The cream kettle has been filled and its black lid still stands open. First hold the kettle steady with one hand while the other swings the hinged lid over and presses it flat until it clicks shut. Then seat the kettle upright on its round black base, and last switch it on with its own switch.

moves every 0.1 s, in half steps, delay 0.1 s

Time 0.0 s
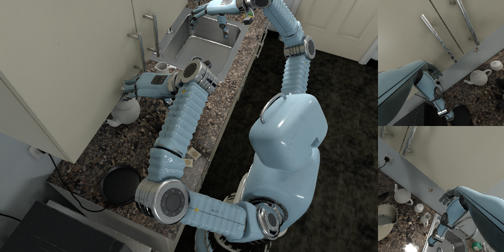C558 R525680468500600500408500539108t516523626i525655627m507655627r489656622l472656603e612688451 L475674380500600500592500461108t516477626i525345627m506345627r489344622l472344603e490649294

hold
L501508498
L500520494
L499538488
L499558484
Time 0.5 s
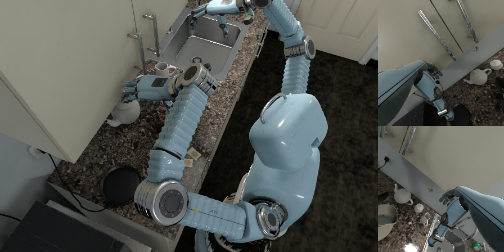C558 R525680468500600500408500539108t516523626i525655627m507655627r489656622l472656603e612688451 L475677379500600500592500461108t516477626i525345627m506345627r489344622l472344603e490650294

L499570482
R501498498 L500572479
L501560483
L501542489
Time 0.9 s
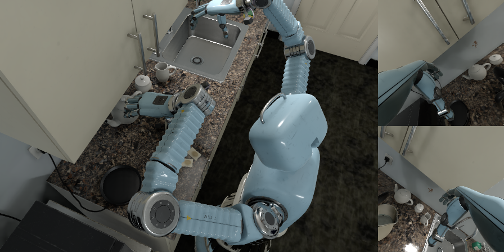C558 R525680468500600500408500539108t516523626i525655627m507655627r489656622l472656603e612688451 L475692375500600500592500461108t516477626i525345627m506345627r489344622l472344603e486656289

L500522494
R500500500 L499508498
hold
hold
hold
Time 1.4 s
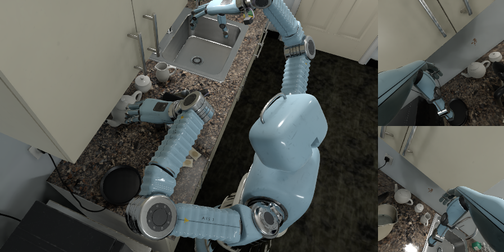C558 R525680468500600500408500539108t516523626i525655627m507655627r489656622l472656603e612688451 L475697374500600500592500461108t516477626i525345627m506345627r489344622l472344603e484659288

Lt507496501i500496499m500499500
Lt536473500i501482492m500487499r500495499l500499499
Lt559442483i502468480m499463490r498480493l496495495
Lt554418457i503462468m499455482r495467484l491490489
Lt514413439i503470469m498456468r493463476l486483479
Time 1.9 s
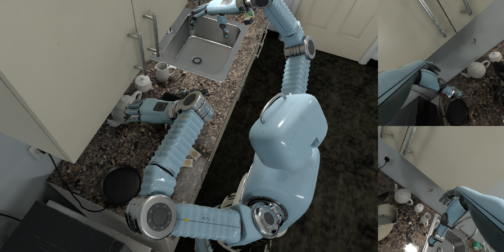C558 R525680468500600500408500539108t516523626i525655627m507655627r489656622l472656603e612688451 L475697374500600500592500461104t566438620i526319614m506318623r488330619l470343602e484659288

Lt485439451m499475476r494472475l487483477
Li501494491m499490487r497488487l492492488
Lt487490494i500502503m500500499r499496493l497497496
Lt497497499i498523521m500514514r500503503l499501500
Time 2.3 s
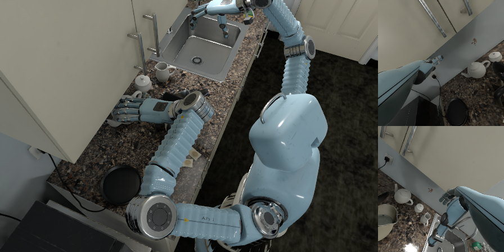C558 R525680468500600500408500539108t516523626i525655627m507655627r489656622l472656603e612688451 L475697374500600500592500461057t565364563i529296588m505285596r481297593l457329585e484659288

Lt497499501i497548527m500542527r502526521l502510509
Lt503503502i496565520m500563523r504557527l506535520
Lt503503503i498551505m500558509r504569516l508554514
Lt504504504m500540498r503550500l506547503
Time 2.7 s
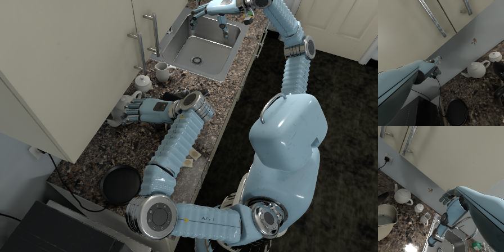C558 R525680468500600500408500539108t516523626i525655627m507655627r489656622l472656603e612688451 L475697374500600500592500461000t563364564i525356617m505340624r484340619l461353602e484659288

Li500510498m500520498r501525495l503527496
Lt501501501i500506497m500510499r501509498l501509498
Ll501506497
L502504499
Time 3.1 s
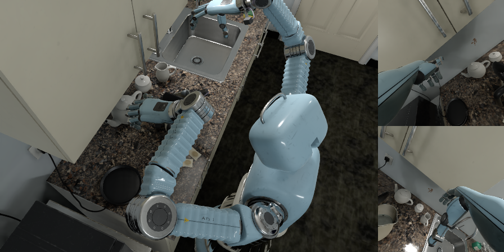C558 R525680468500600500408500539108t516523626i525655627m507655627r489656622l472656603e612688451 L475697374500600500592500461000t566367567i525375613m505369621r486378615l466391600e484659288

L505514503498506494500m500501500e498502494
L511532507498512486500e495510489
L519552513500520479500e486528489
L530570516500526471500e480542487
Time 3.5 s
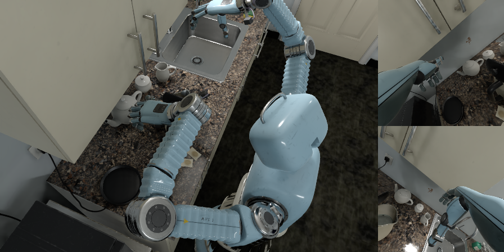C558 R525680468500600500408500539108t516523626i525655627m507655627r489656622l472656603e612688451 L477702376507600499589493455000t566366567i525376612m505370621r487379615l466395597e484660287

L543580519502532464500e478550482
L554584521508538456500e478560475
L567580522516540449500e478570469
L575570522524538447500e480576462
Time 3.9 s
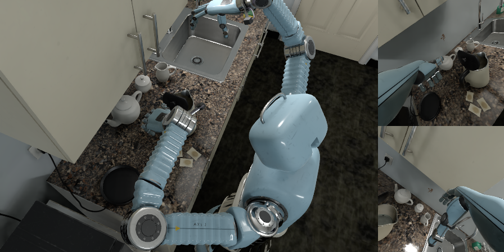C558 R525680468500600500408500539108t516523626i525655627m507655627r489656622l472656603e612688451 L489720380535593496569471434000t566366567i525376612m505371621r487379615l466395597e479671284

L579556520534534444500e486582458
L573538520542526444500e490590453
L558516518550516444500e498594451
L537498514555504446500e506592444
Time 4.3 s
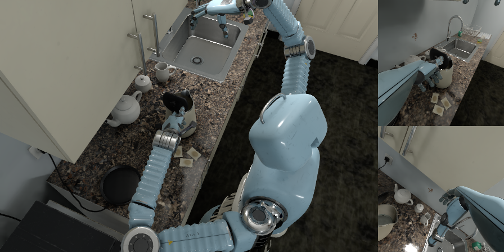C558 R525680468500600500408500539108t516523626i525655627m507655627r489656622l472656603e612688451 L507729386570571505537470412000t566366567i525376612m505371621r487379615l466395597e475689276

L509488508557490452500e515588439
L480486502556478456500e522582441
L455490495551466462500e529576442
L433502484544456466500e533566449
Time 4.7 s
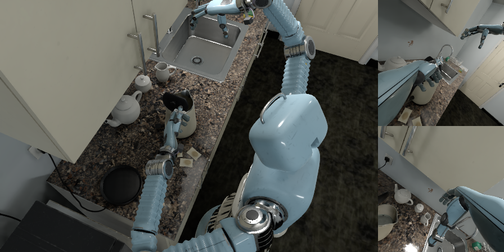C558 R525680468500600500408500539108t516523626i525655627m507655627r489656622l472656603e612688451 L508725389587535536540496408000t566366567i525376612m505371621r487379615l466395597e478708264

L419514474535450471500e536560452
L413530465524448476500e536554454
L419536459516450483500e534542461
L427542457508454485500e532532466
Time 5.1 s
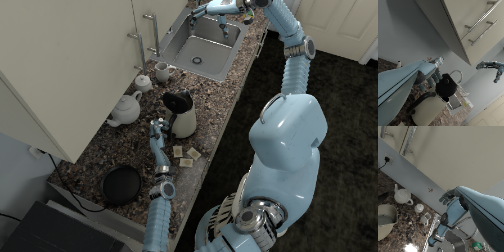C558 R525680468500600500408500539108t516523626i525655627m507655627r489656622l472656603e612688451 L489728384570507571570506429000t566366567i525376612m505371621r487379615l466395597e486721253

L439544457505460488500e527524471
L453538462502468491500e523518479
L469528472498478494500e516512485
L483516484499488496500
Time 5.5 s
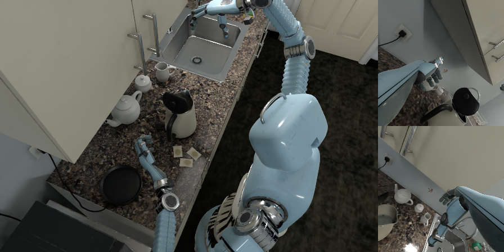C558 R525680468500600500408500539108t516523626i525655627m507655627r489656622l472656603e612688451 L476736376549500587587501451000t566366567i525376612m505371621r487379615l466395597e492727246

hold
hold
L501500502
L503508510
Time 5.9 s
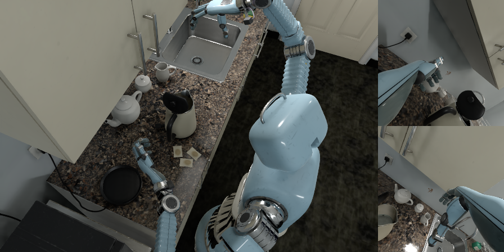C558 R525680468500600500408500539108t516523626i525655627m507655627r489656622l472656603e612688451 L474738375546500589589500454000t566366567i525376612m505371621r487379615l466395597e493728245

L504516520500498500500
L504528534
L506542548500496500500
L508546556
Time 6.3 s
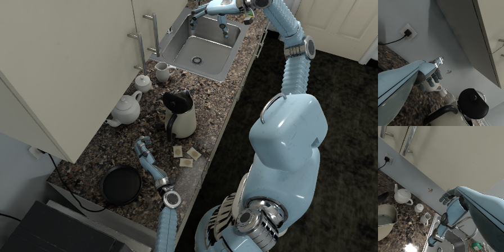C558 R525680468500600500408500539108t516523626i525655627m507655627r489656622l472656603e612688451 L475743381545499589589500455000t566366567i525376612m505371621r487379615l466395597e491732250

L511548559498496501500
L511550559498496501500
L509550560500496500500
L511550557500496500500
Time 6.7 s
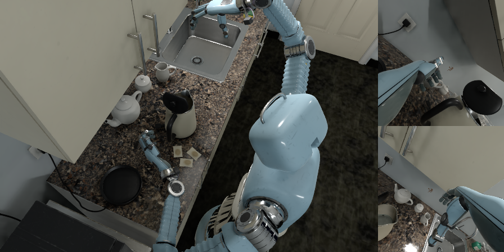C558 R525680468500600500408500539108t516523626i525655627m507655627r489656622l472656603e612687451 L477754395543500590590500457000t566366567i525376612m505371621r487379615l466395597e490743263

L515544556498496501500
L520536553
L525526549500496500500
L529520542
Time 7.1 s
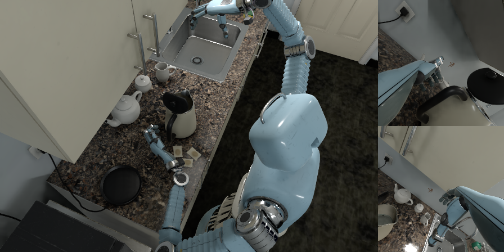C558 R525680468500600500408500539108t516523626i525655627m507655627r489656622l472656603e612687451 L481763407541500591591501459000t566366567i525376612m505371621r487379615l466395597e493753276

L531516535
L532510524
L527504513
L521500506
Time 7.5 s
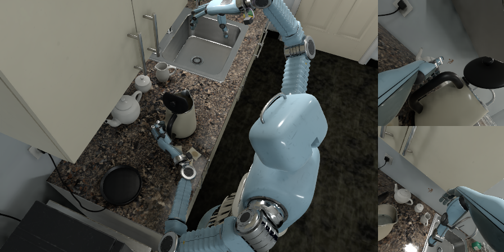C558 R525680468500600500408500539108t516523626i525655627m507655627r489656622l472656603e612687451 L488766414540500592592501460000t566366567i525376612m505371621r487379615l466395597e496758285

L513500502
L508500500
hold
hold
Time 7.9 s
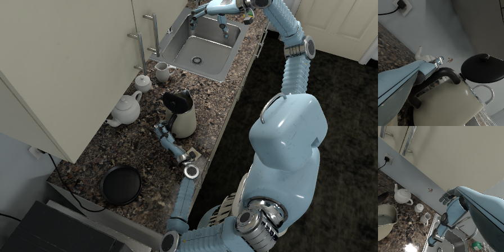C558 R525680468500600500408500539108t516523626i525655627m507655627r489656622l472656603e612688451 L490766415540500592592500460000t566366567i525376612m505371621r487379615l466395597e497759286

hold
L502500499i499519494m500520493r501519493l502515494
L506500500
Li499518493m500519492r500518492l502515493
Li499515490m500517490r500516490l501512491
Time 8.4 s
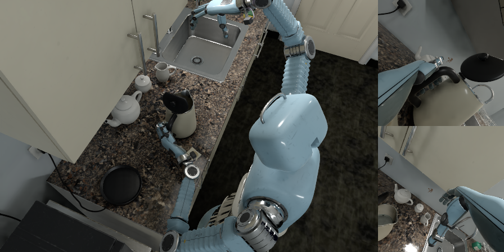C558 R525680468500600500408500539108t516523626i525655627m507655627r489656622l472656603e612688451 L491766415540500592592500460000t566366567i524394607m505389614r488396609l468408592e497759286

Li500514489m500516489r500515489l501511490
Li500512489m501514488r500513488l501504497
Li500510488m501511487r500510487l500496504
Rt518512503i501509496m500504500r500501500 Li500510488m500511486r501510487
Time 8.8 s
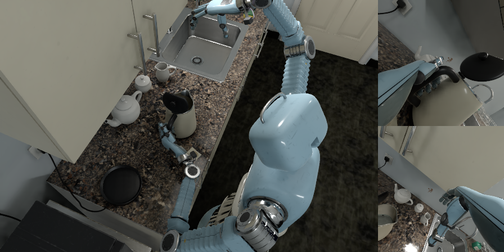C558 R525680468500600500408500539108t516523626i525655627m507655627r489656622l472656603e612688451 L491766415540500592592500460000t566366567i523410594m506408600r487414595l469419584e497759286

Rt548539495i501520490m500521497r499511497l499502498 Li500510487m500511486r500510487
Rt562569473i503534478m499543486r497528489l494507493 Li500498502m500511486r500510486
Rt540587447i503539465m498550473r494536480l489513485 Lm500510485r500509486
Rt496580440i503527471m498538470r494531477l486517479 Li500499500m500500501r500500501l500502499
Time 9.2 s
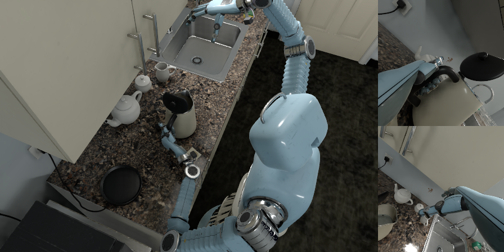C558 R525680468500600500408500539097t576573614i527684611m506689620r487677616l469658601e612688451 L491766415540500592592500460000t566366567i524418586m506422581r488427577l469414588e497759286

Rt479550460i501513482r495522477l489514479 Lt498499500i500500499m500499501r500499501
Rt479522483i500503495m500505492r498509489l494506491 Lt497499500m500499501r500499501
Rt489505499i501497506m500493508r499502497l498500499 Lt497499499i500500499m500501498r500501498l500501499
Rt493496510i502485521m500435543r501469529l499495506 Li500501499
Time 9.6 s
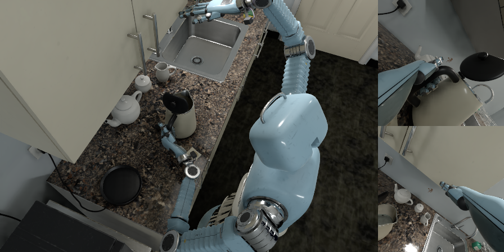C558 R525680468500600500408500539056t563638563i529704587m505716595r481703592l457672583e612688451 L491766415540500592592500460000t564366567i524416587m506423580r488427575l469416587e497759286

Rt488490517i500474531m501370524r506399536l508446531
Rt479485518i500471529m501364468r509363488l519398511 Lt499499500
Rt478489512i501480517m500415438r508394444l521398466
Rt485489506i502490508l519445443 Lt498499500
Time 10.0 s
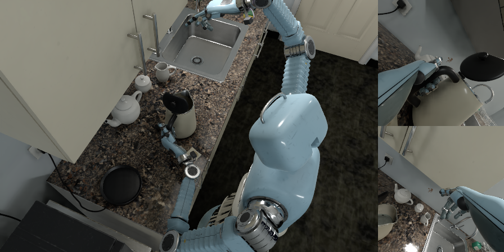C558 R525680468500600500408500539000t545630582i529676621m505572603r489577611l464587610e612687451 L491766415540500592592500460000t563365566i523417586m506424579r488428575l469416587e497759286

Rt493490503l507488463
Rt498489501i502497503m500499492r500499495l499499487
R499500496t498490497i501497503m500501493r500500497 Lm500499501r500499501l500502499
R495508483499496498500i500498502r500500497l500500498 Ll500502498
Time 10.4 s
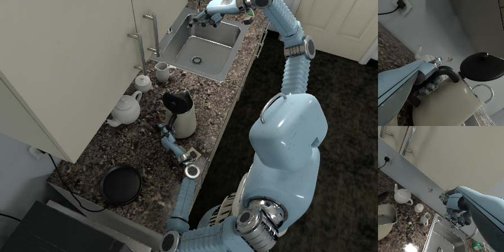C558 R525680468500600500408500539000t536624586i531670626m506562572r491558568l478558559e612688451 L491766415540500592592500460000t561364566i523417586m506424579r488428575l469416587e497759286

R487518464499492496500t499496500i501498501r500500497l501500498 L498500499i500501499m500499500r500499500
R479528437498486494500i501501499r500500497 L496500501i500501498m500500499l501502498
R472538419500480492500i501501499 L496498501t499500500l501502498
R469542409500478492500i500499500r499500498 L494498502i500501498
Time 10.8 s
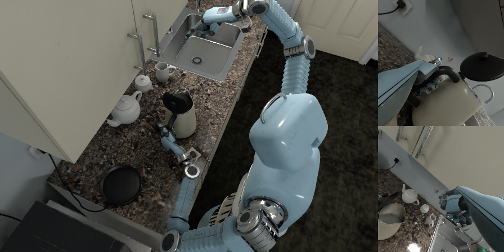C558 R522685458504600499405504531000t535618585i532669627m506563569r491558565l479558557e611688451 L491766415540500592592500460000t561364566i523418585m506423580r488427575l469419584e497759287

R468544405498478492500t500501500r499501498 L494500502i500501498m500501497r500502498
R468544405495478491500i500498501 L496500501t502501500l500501499
R468544405495478491500i500499500 L496500501t505502501i500501498r500501498
R469544409496478493500e521382436 L494500502t506502501m500501498r500500498
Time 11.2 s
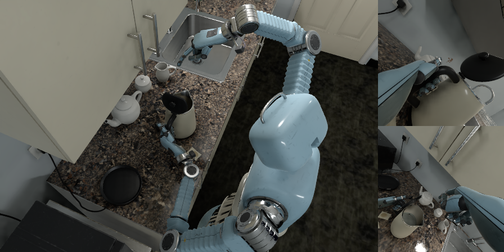C558 R515695438512599500402512515000t535619586i532667627m506563569r490558563l479558557e612680449 L490766416539500592592500461000t561364566i523419584m506424577r488428574l470420583e497759287

R471544415496480495500e496406445 L496498501i500501498r500500498l500501499
R474552435496486495500e483448470 L494498502i500501498m500500498
R484558459498490499500e485480490 L494500502m500500498r500500498
R492558481e493504504 L497500503i500501498l500501499
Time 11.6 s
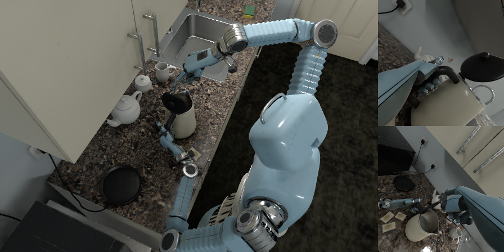C558 R510706422518598500402518502000t535619585i532667627m506563569r490558563l479558557e613658437 L489766416540499592592500460000t566366567i523421582m506425576r488428572l470421582e497759288

R500554500 Lm500500498
R509546522 L498500501i500501498m500500498r500500498
R516534539e515584550 Ll500501499
R520526546500498500500e505634567 Li500501498m500500498
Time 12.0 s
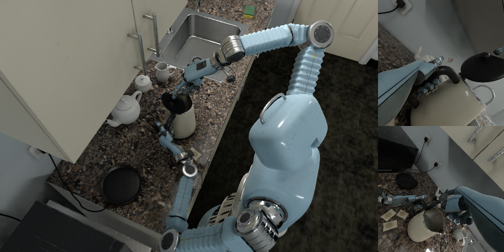C558 R511717423517599500401517501000t535619585i532667627m506563569r490558563l479558557e613662440 L488766416539500592592500461000t566366567i523422581m506426574r488428570l469422581e497759288

R521520550 Lr500500498
R525526555499502498500 Li500501498m500500498l500501499
R524534553 Lm500500498
R524544551 Li500501498r500500498
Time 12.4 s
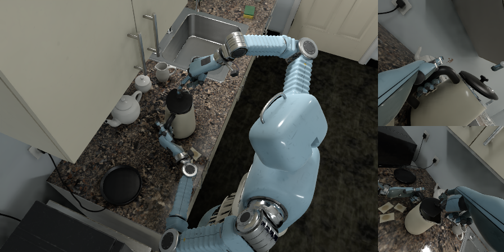C558 R515723434517599499401517500000t535619585i532667627m506563569r490558563l479558557e614691451 L488766417539500592592501461000t566366567i523423580m506426573r488428568l469423580e497759288

R520552546 Lm500500498l500501499
R517554535 Li500501498m500500498
R511552524
R506544513 Li500501498m500500498r500500498
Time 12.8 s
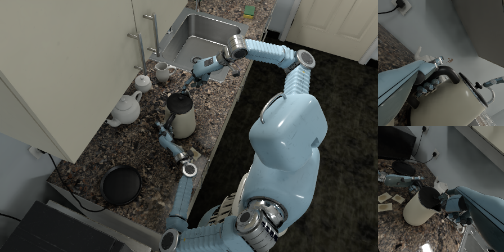C558 R519735443517599499401517500000t535619585i532667627m506563569r490558563l479558557e618707451 L488766417540500592592501460000t566366567i523425578m506427571r488428567l469424579e497759288

R504532505 Lm500500498l500501499
R502522501 Li500501498
Lm500500498
R500490500 Li500501498m500500498
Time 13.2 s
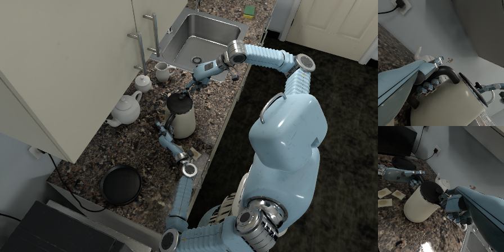C558 R520741445517598500401517500000t535619585i532667627m506563569r490558563l479558557e620712450 L488766417540500592592501460000t566366567i523426577m506428569r488428566l469425578e497759288

R500468500 Ll500501499
R500456500 Li500501498m500500498
R502460499 Lm500500498
R502474499 Li500501498
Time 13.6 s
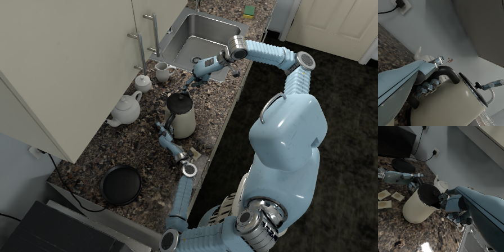C558 R520735445517598500402517500000t535619585i532667627m506563569r490558563l479558557e619709451 L488766417540500592592501460000t566366567i523427575m506428567r488428566l469425577e497759288

R500488500 Lm500500498
Li500501498
Lm500500498
Li500500498m500500498
R504496501 L502498499499498498500i500500498r500500498
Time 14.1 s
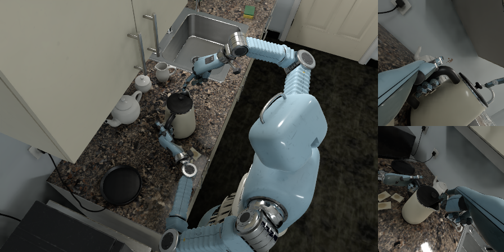C558 R520732445517598500402517500000t535619585i532667627m506563569r490558563l479558557e618707451 L488766417540500592592501460000t566366567i523428573m506428566r488428566l469425577e497759288

R511488503 L500496500503496497500m500500498
R519478509 L498492501508494498500i500500498
R532470516 L498488499512490499500m500500498l500501499
R544466522 L496482499518486499500i501500498e527524515
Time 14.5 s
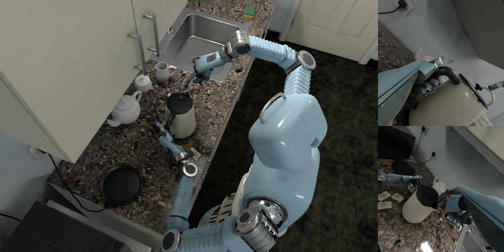C558 R522730446517598500402517500000t535619585i532667627m506563569r490558563l479558557e619708451 L488765417537497593593501463000t566366567i523429572m506429564r488429565l469425577e498760288

R558464529 L496476501522482498500t498499500m500500498r500500499
R566468533 L493472498524480495500t497499500i500500498
R573476535 L492466494522478496500i500500498r500500499
R571482535 L490458488518478497500t498499500m500500498r500500499
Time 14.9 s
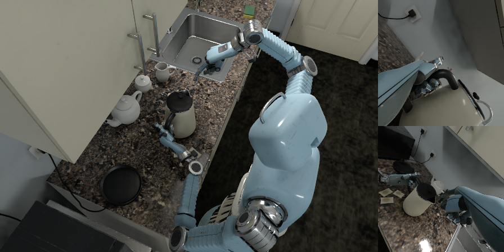C558 R534722452516599500401516500000t535619585i532667627m506563569r490558563l479558557e623714449 L486761417525482595597504475000t564365567i524430571m506429563r488430564l469426577e506766292

R566486533 L490454480513476496500t497499499i500500497r499499499
R554488526 L487456469512474497500m500500498r499499498
R541492517 L481464458510472497500i500500497r500499498
R526494509 L478470448508470498500t497499499
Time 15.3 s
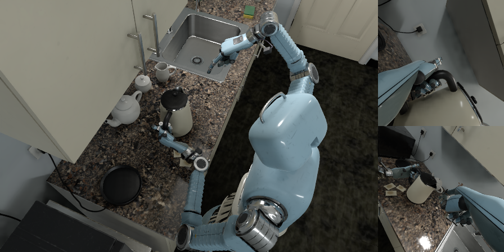C558 R548719460516599499401516500000t535619585i532667627m506563569r490558563l479558557e627719446 L482753413507474596600505494000t561364566i523431571m506431561r487431563l470426577e511770295

R511496503 L478478440506468498500t496499499i500500497m500500498r500500499e522514491
R504498501 L477486436506468498500r500500499e522512489
L474490433506468498500i500500497e524514491
L474490433508466498500m500500498r500499498e525514493
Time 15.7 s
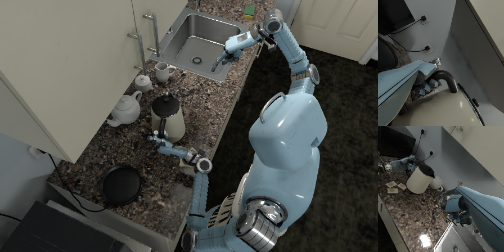C558 R551719462517599500401517500000t535619585i532667627m506563569r490558563l479558557e628719446 L476750400484474595598505518000t557363565i523432570m506432560r487433561l469426576e516773292

L474492433508466500500r500499498e524512495
L474492435508468500500i500500497r500500499e522510498
L474492435506468500500m500500498r500500499e518508499
L474490433506466500500e515508502
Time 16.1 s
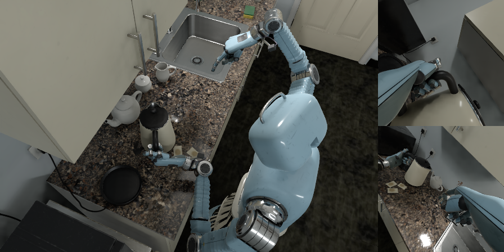C558 R551719462517598500402517500000t535619585i532667627m506563569r490558563l479558557e628719446 L468750384461474588591505542000t556363565i523434568m506433558r488433559l469426576e521776289

L474492433508466500500i501500497r500499498e514506504
L472492435507466502500m500499498l500501499e512504507
L472492435507466502500r499499499e509504508
L472494435506466500500i500499497m500499498r499500499e507504508
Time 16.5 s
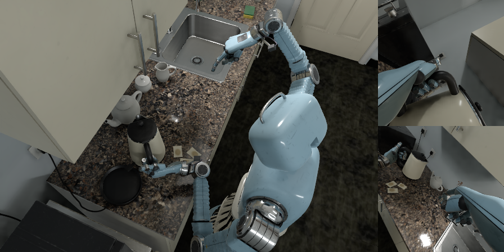C558 R551719462517598500402517500000t535619585i532667627m506563569r490558563l479558557e628719446 L461750369440474576577506563000t556363565i523435567m506433557r488434558l469426576e524777288

L471492436506468500500e503502510
L471492438507468502500i500499497r500499499e501500510
L472492440507468502500i500499497m500499498r500499498e498498513
L472494441507468502500e494498514
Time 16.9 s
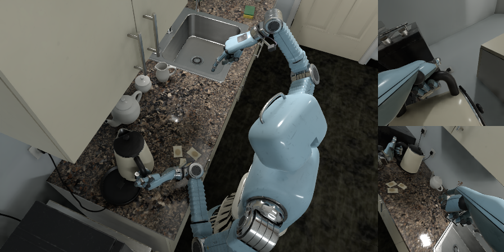C558 R551719462518598500402518500000t535619585i532667627m506563569r490558563l479558557e628719446 L453750353423474558559506581000t556363565i523436566m506434556r487435557l469427576e524777288

L473496445507470502500i501499497m500499498e492496515
L476498453507474502500i501499497m500499498r500500499e492496515
L480498462507478502500e491496513
L486500473507484502500i500499497m500499498r500499499
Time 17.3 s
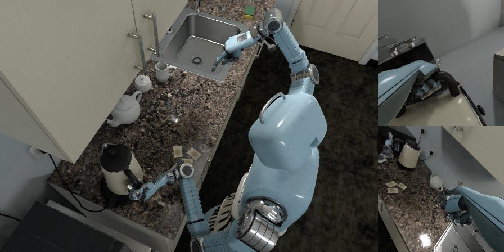C558 R551718462517598500402517500000t535619585i532667627m506563569r490558563l479558557e628719446 L447751340412474540540506592000t556363565i523437565m506434555r487436556l469427576e523777290

L491498484507490502500r500499498l500500499
L497494490i500499497
L501492498505498503500
L502494499507500504500i501499497r500500499
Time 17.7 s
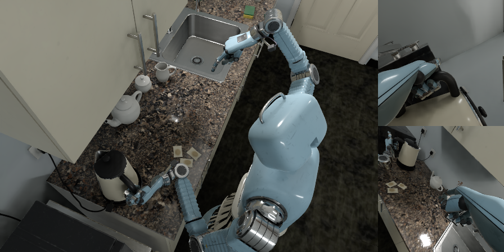C558 R551719462518598500402518500000t535619585i532667627m506563569r490558563l479558557e628719446 L444752335409473532531506595000t556363565i523438564m506435554r487436555l469427575e522776291

Ll500500499
L500494500509500503500i501499497r500499499
hold
hold
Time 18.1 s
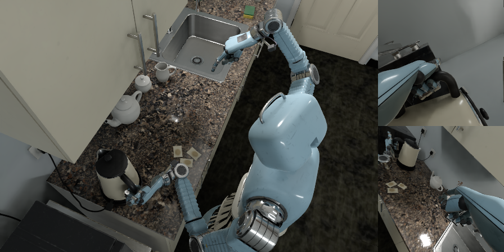C558 R551719462518598500402518500000t535619585i532667627m506563569r490558563l479558557e628719446 L444752335409472531531505595000t556363565i524438563m506435553r487437554l469427574e522776291

Lr500499499l500500499
L502492499
R505498496 L503490497507500504500
hold
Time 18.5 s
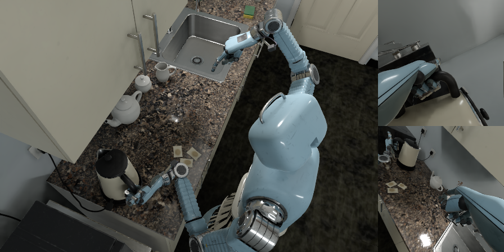C558 R551719462518598500402518500000t535619585i532667627m506563569r490558563l479558557e628719446 L444752335409472531531505595000t556363565i524438562m506435553r487437554l469426573e522776292

Ll500500499
Lr500499499
hold
hold
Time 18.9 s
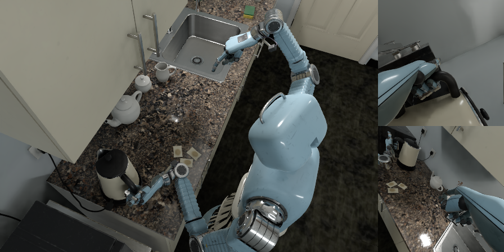C558 R551718461518598500402518500000t535619585i532667627m506563569r490558563l479558557e628719446 L444751335409471531531504595000t556363565i524438562m506435553r487437554l469426572e523776291

L500500500507500502500l500500499
L498510501509500502500
R502498499 L496516499
L498518499
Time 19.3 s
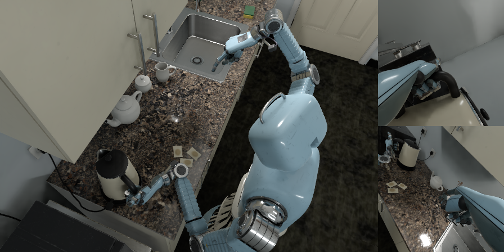C558 R551718461518598500402518500000t535619585i532667627m506563569r490558563l479558557e628719446 L444753335409471531531504595000t556363565i524438562m506435553r487437554l469426572e523777292

L499516498l500500499
L502510499
L502504499
L500504500506500500500
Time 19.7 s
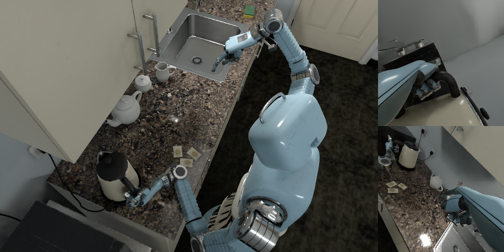C558 R551718461518598500402518500000t535619585i532667627m506563569r490558563l479558557e628719446 L443757335409471531531503595000t556363565i524438562m506435553r487437554l469426571e524777292

Ll500500499
hold
hold
L500496500507500502500
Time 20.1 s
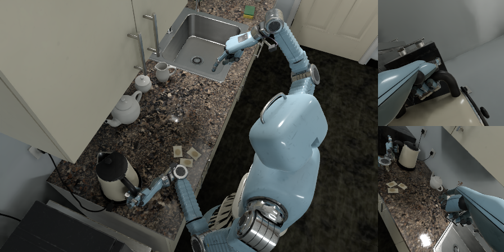C558 R551718461517598500402517500000t535619585i532667627m506563569r490558563l479558557e628719446 L443758335409472531531502595000t556363565i524438562m506435553r487437554l469426570e524777292

Ll500500499
hold
Li500499498
L500494500507500502500
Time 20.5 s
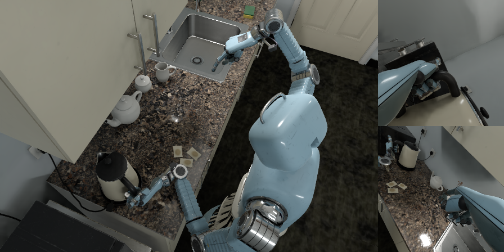C558 R551718461517598500402517500000t535619585i532667627m506563569r490558563l479558557e628719446 L443758335409472530531501595000t556363565i524438562m506435553r487437554l469426569e524777293

Ll500500499
hold
hold
hold
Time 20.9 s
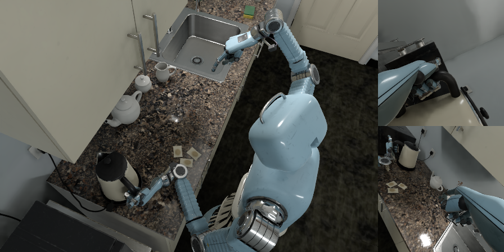C558 R551718461518598500402518500000t535619585i532667627m506563569r490558563l479558557e628719446 L443757335409473530531501595000t556363565i524438562m506435553r487437554l469425568e524777293

hold
hold
hold
L502500499500500500500i500500498m500499499r500500499
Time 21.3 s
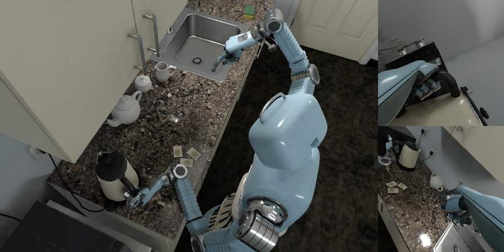C558 R551718461518598500402518500000t535619585i532667627m506563569r490558563l479558557e628719446 L443757335409473530531501595000t556363565i524438562m506435553r487437554l469425568e524777293

Lt502500500i500497512m500500512r500499511l500498506
Lt506502501i499479537m500487544r501485542l500490520
Lt508503502i500446547m500448564r499452556l498477525
Lt507503502i502444536m499438552r498449545l497472521
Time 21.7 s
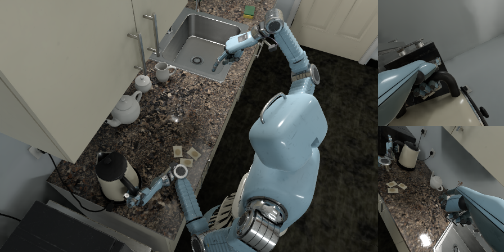C558 R551718461517598500402517500000t535619585i532667627m506563569r490558563l479558557e628719446 L444757336409473531531503595000t559363565i522436577m506437569r488437569l469423577e524777292

Li502457514m500453523l497477510
Li500483502m500482504r500485505l499489503
Li500494500m500491499r500490501l500497500
Lr500493500
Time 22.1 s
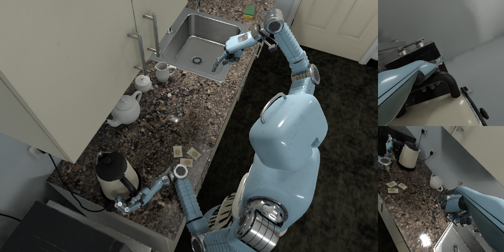C558 R551718461517598500402517500000t535619585i532667627m506563569r490558563l479558557e628719446 L443757335409473531531501595000t565366567i524378613m505377621r486386615l466394598e524777293

hold
Lm500498500
hold
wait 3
L496502501499500502500
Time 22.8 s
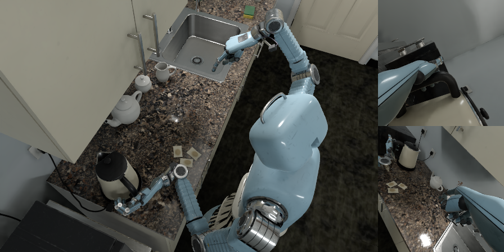C558 R551718461517598500402517500000t535619585i532667627m506563569r490558563l479558557e628719446 L443757335409473531531501595000t565366567i524376613m505371620r486379615l467394597e524777293

L496502501499500504500
hold
hold
L499504490
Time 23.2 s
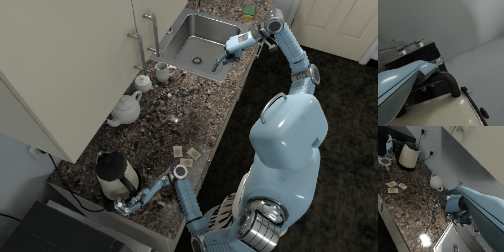C558 R552718461517598500402517500000t535619585i532667627m506563569r490558563l479558557e628719446 L443758335409472531531502595000t565366567i524376613m505371620r486379615l467394597e524777293

L500508479498502501500
L500504465498510499500
L497500455494518495500
L495498454491524492500
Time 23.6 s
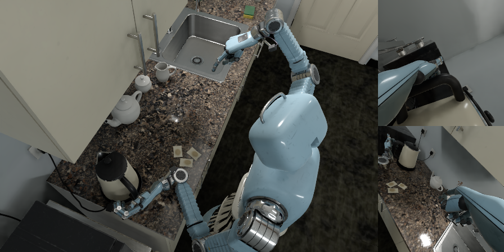C558 R551718461517598500402517500000t535619585i532667627m506563569r490558563l479558557e628719446 L443759331410473534535503594000t565366567i524376613m505371620r486379615l467394597e526778287

L490498459491530490500e506484400
L485502477490532488500e499476411
L480508496490532488500e494474429
L478510509491532490500e487472443
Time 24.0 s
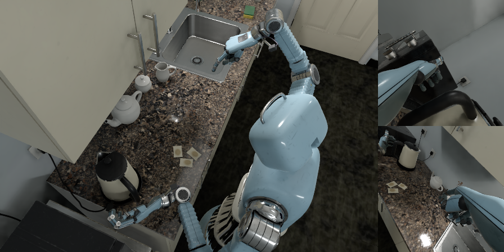C558 R551718461517598500402517500000t535619585i532667627m506563569r490558563l479558557e628719446 L441759324418483555555505584000t565366567i524376613m505371620r486379615l467394597e527775266

L475512516490532488500e481470449
L473512516490530488500
L472512517490530488500
L472512517490532488500
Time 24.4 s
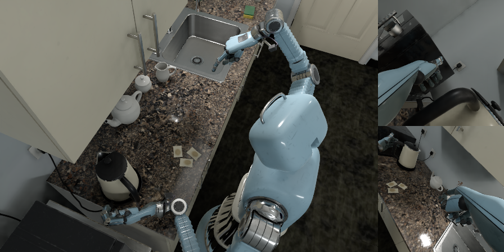C558 R551718461517598500402517500000t535619585i532667627m506563569r490558563l479558557e628719446 L436762328433494574574505567000t565366567i524376613m505371620r486379615l467394597e523768254

L473512516488532489500
L473512516488532489500
L473514516490530488500
L481522512493522492500
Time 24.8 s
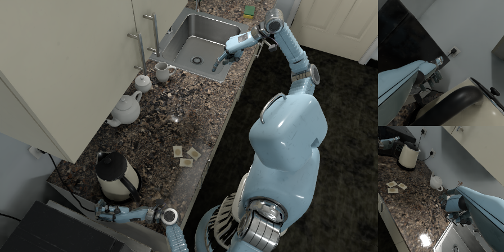C558 R551718461517598500402517500000t535619585i532667627m506563569r490558563l479558557e628719446 L431766333453505588588503547000t565366567i524376613m505371620r486379615l467394597e517759246

L488530508494512495500
L495532504497506497500
L498530501
L499530498
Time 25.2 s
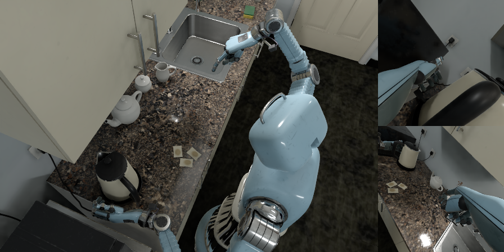C558 R551718461517598500402517500000t535619585i532667627m506563569r490558563l479558557e628719446 L429772335464510593593500536000t565366567i524376613m505371620r486379615l467394597e515756244

L500526500
L500518500
L499512498
hold
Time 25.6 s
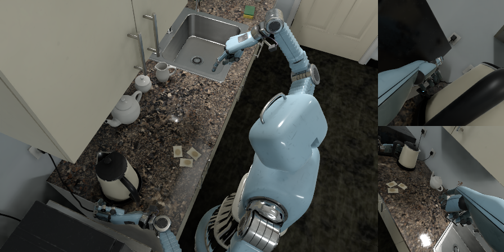C558 R551718461517598500402517500000t535619585i532667627m506563569r490558563l479558557e628719446 L429777335464510593593500536000t565366567i524376613m505371620r486379615l467394597e517758246

hold
Ll498501500
L500502500
L500500500
L500490500
L502474499l498501501
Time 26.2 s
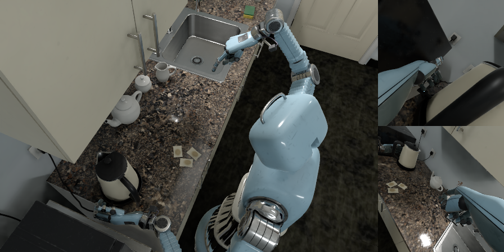C558 R551718461517598500402517500000t535619585i532667627m506563569r490558563l479558557e628719446 L429778335464510593593500536000t565366567i524376613m505371620r486379615l467394597e517758246

L503450497501502502500l499500500
L508430493501504502500
L515416487503510503500l501499500e487444456
L522408483504516507500
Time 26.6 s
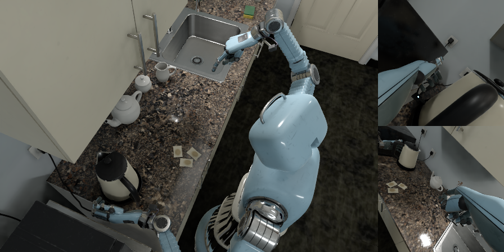C558 R551718461517598500402517500000t535619585i532667627m506563569r490558563l479558557e628719446 L430768335465510593594500535000t565366567i524376613m505371620r486379615l466395598e515753242

L527404478505520509500
L531404476507522510500
L531404476507522510500
L531406476505520511500
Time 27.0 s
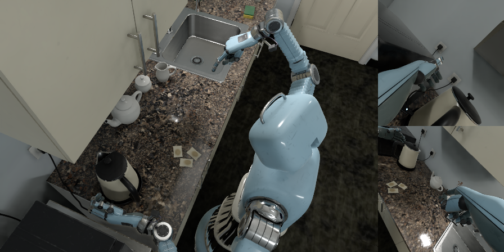C558 R551718461517598500402517500000t535619585i532667627m506563569r490558563l479558557e628719446 L436747330478505597598505522000t565366567i524376613m505371620r486379615l467394598e515738229

L529410477505520509500
L527416479507520508500
L521436486504514507500
L514460492504508505500
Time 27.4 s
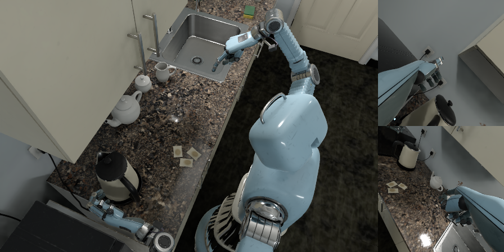C558 R551718461517598500402517500000t535619585i532667627m506563569r490558563l479558557e628719446 L443726325493500600599511507000t565366567i524376613m505371620r486379615l467394598e520721220

L505480496503504503500
hold
hold
hold
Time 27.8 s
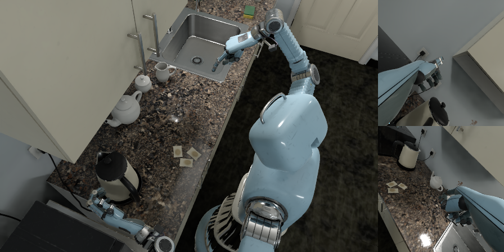C558 R551718461517598500402517500000t535619585i532667627m506563569r490558563l479558557e628719446 L445721324497499600599513503000t565366567i524376613m505371620r486379615l467394598e522718219

hold
hold
hold
hold
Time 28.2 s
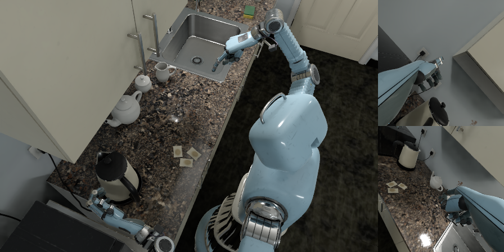C558 R551718461517598500402517500000t535619585i532667627m506563569r490558563l479558557e628719446 L445721324497499600599513503000t565366567i524376613m505371620r486379615l467394598e522718219

hold
hold
hold
hold
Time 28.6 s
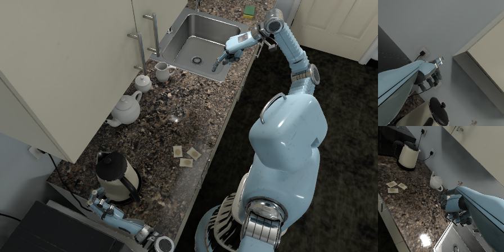C558 R551718461517598500402517500000t535619585i532667627m506563569r490558563l479558557e628719446 L445721324497499600599513503000t565366567i524376613m505371620r486379615l467394598e522718219

done
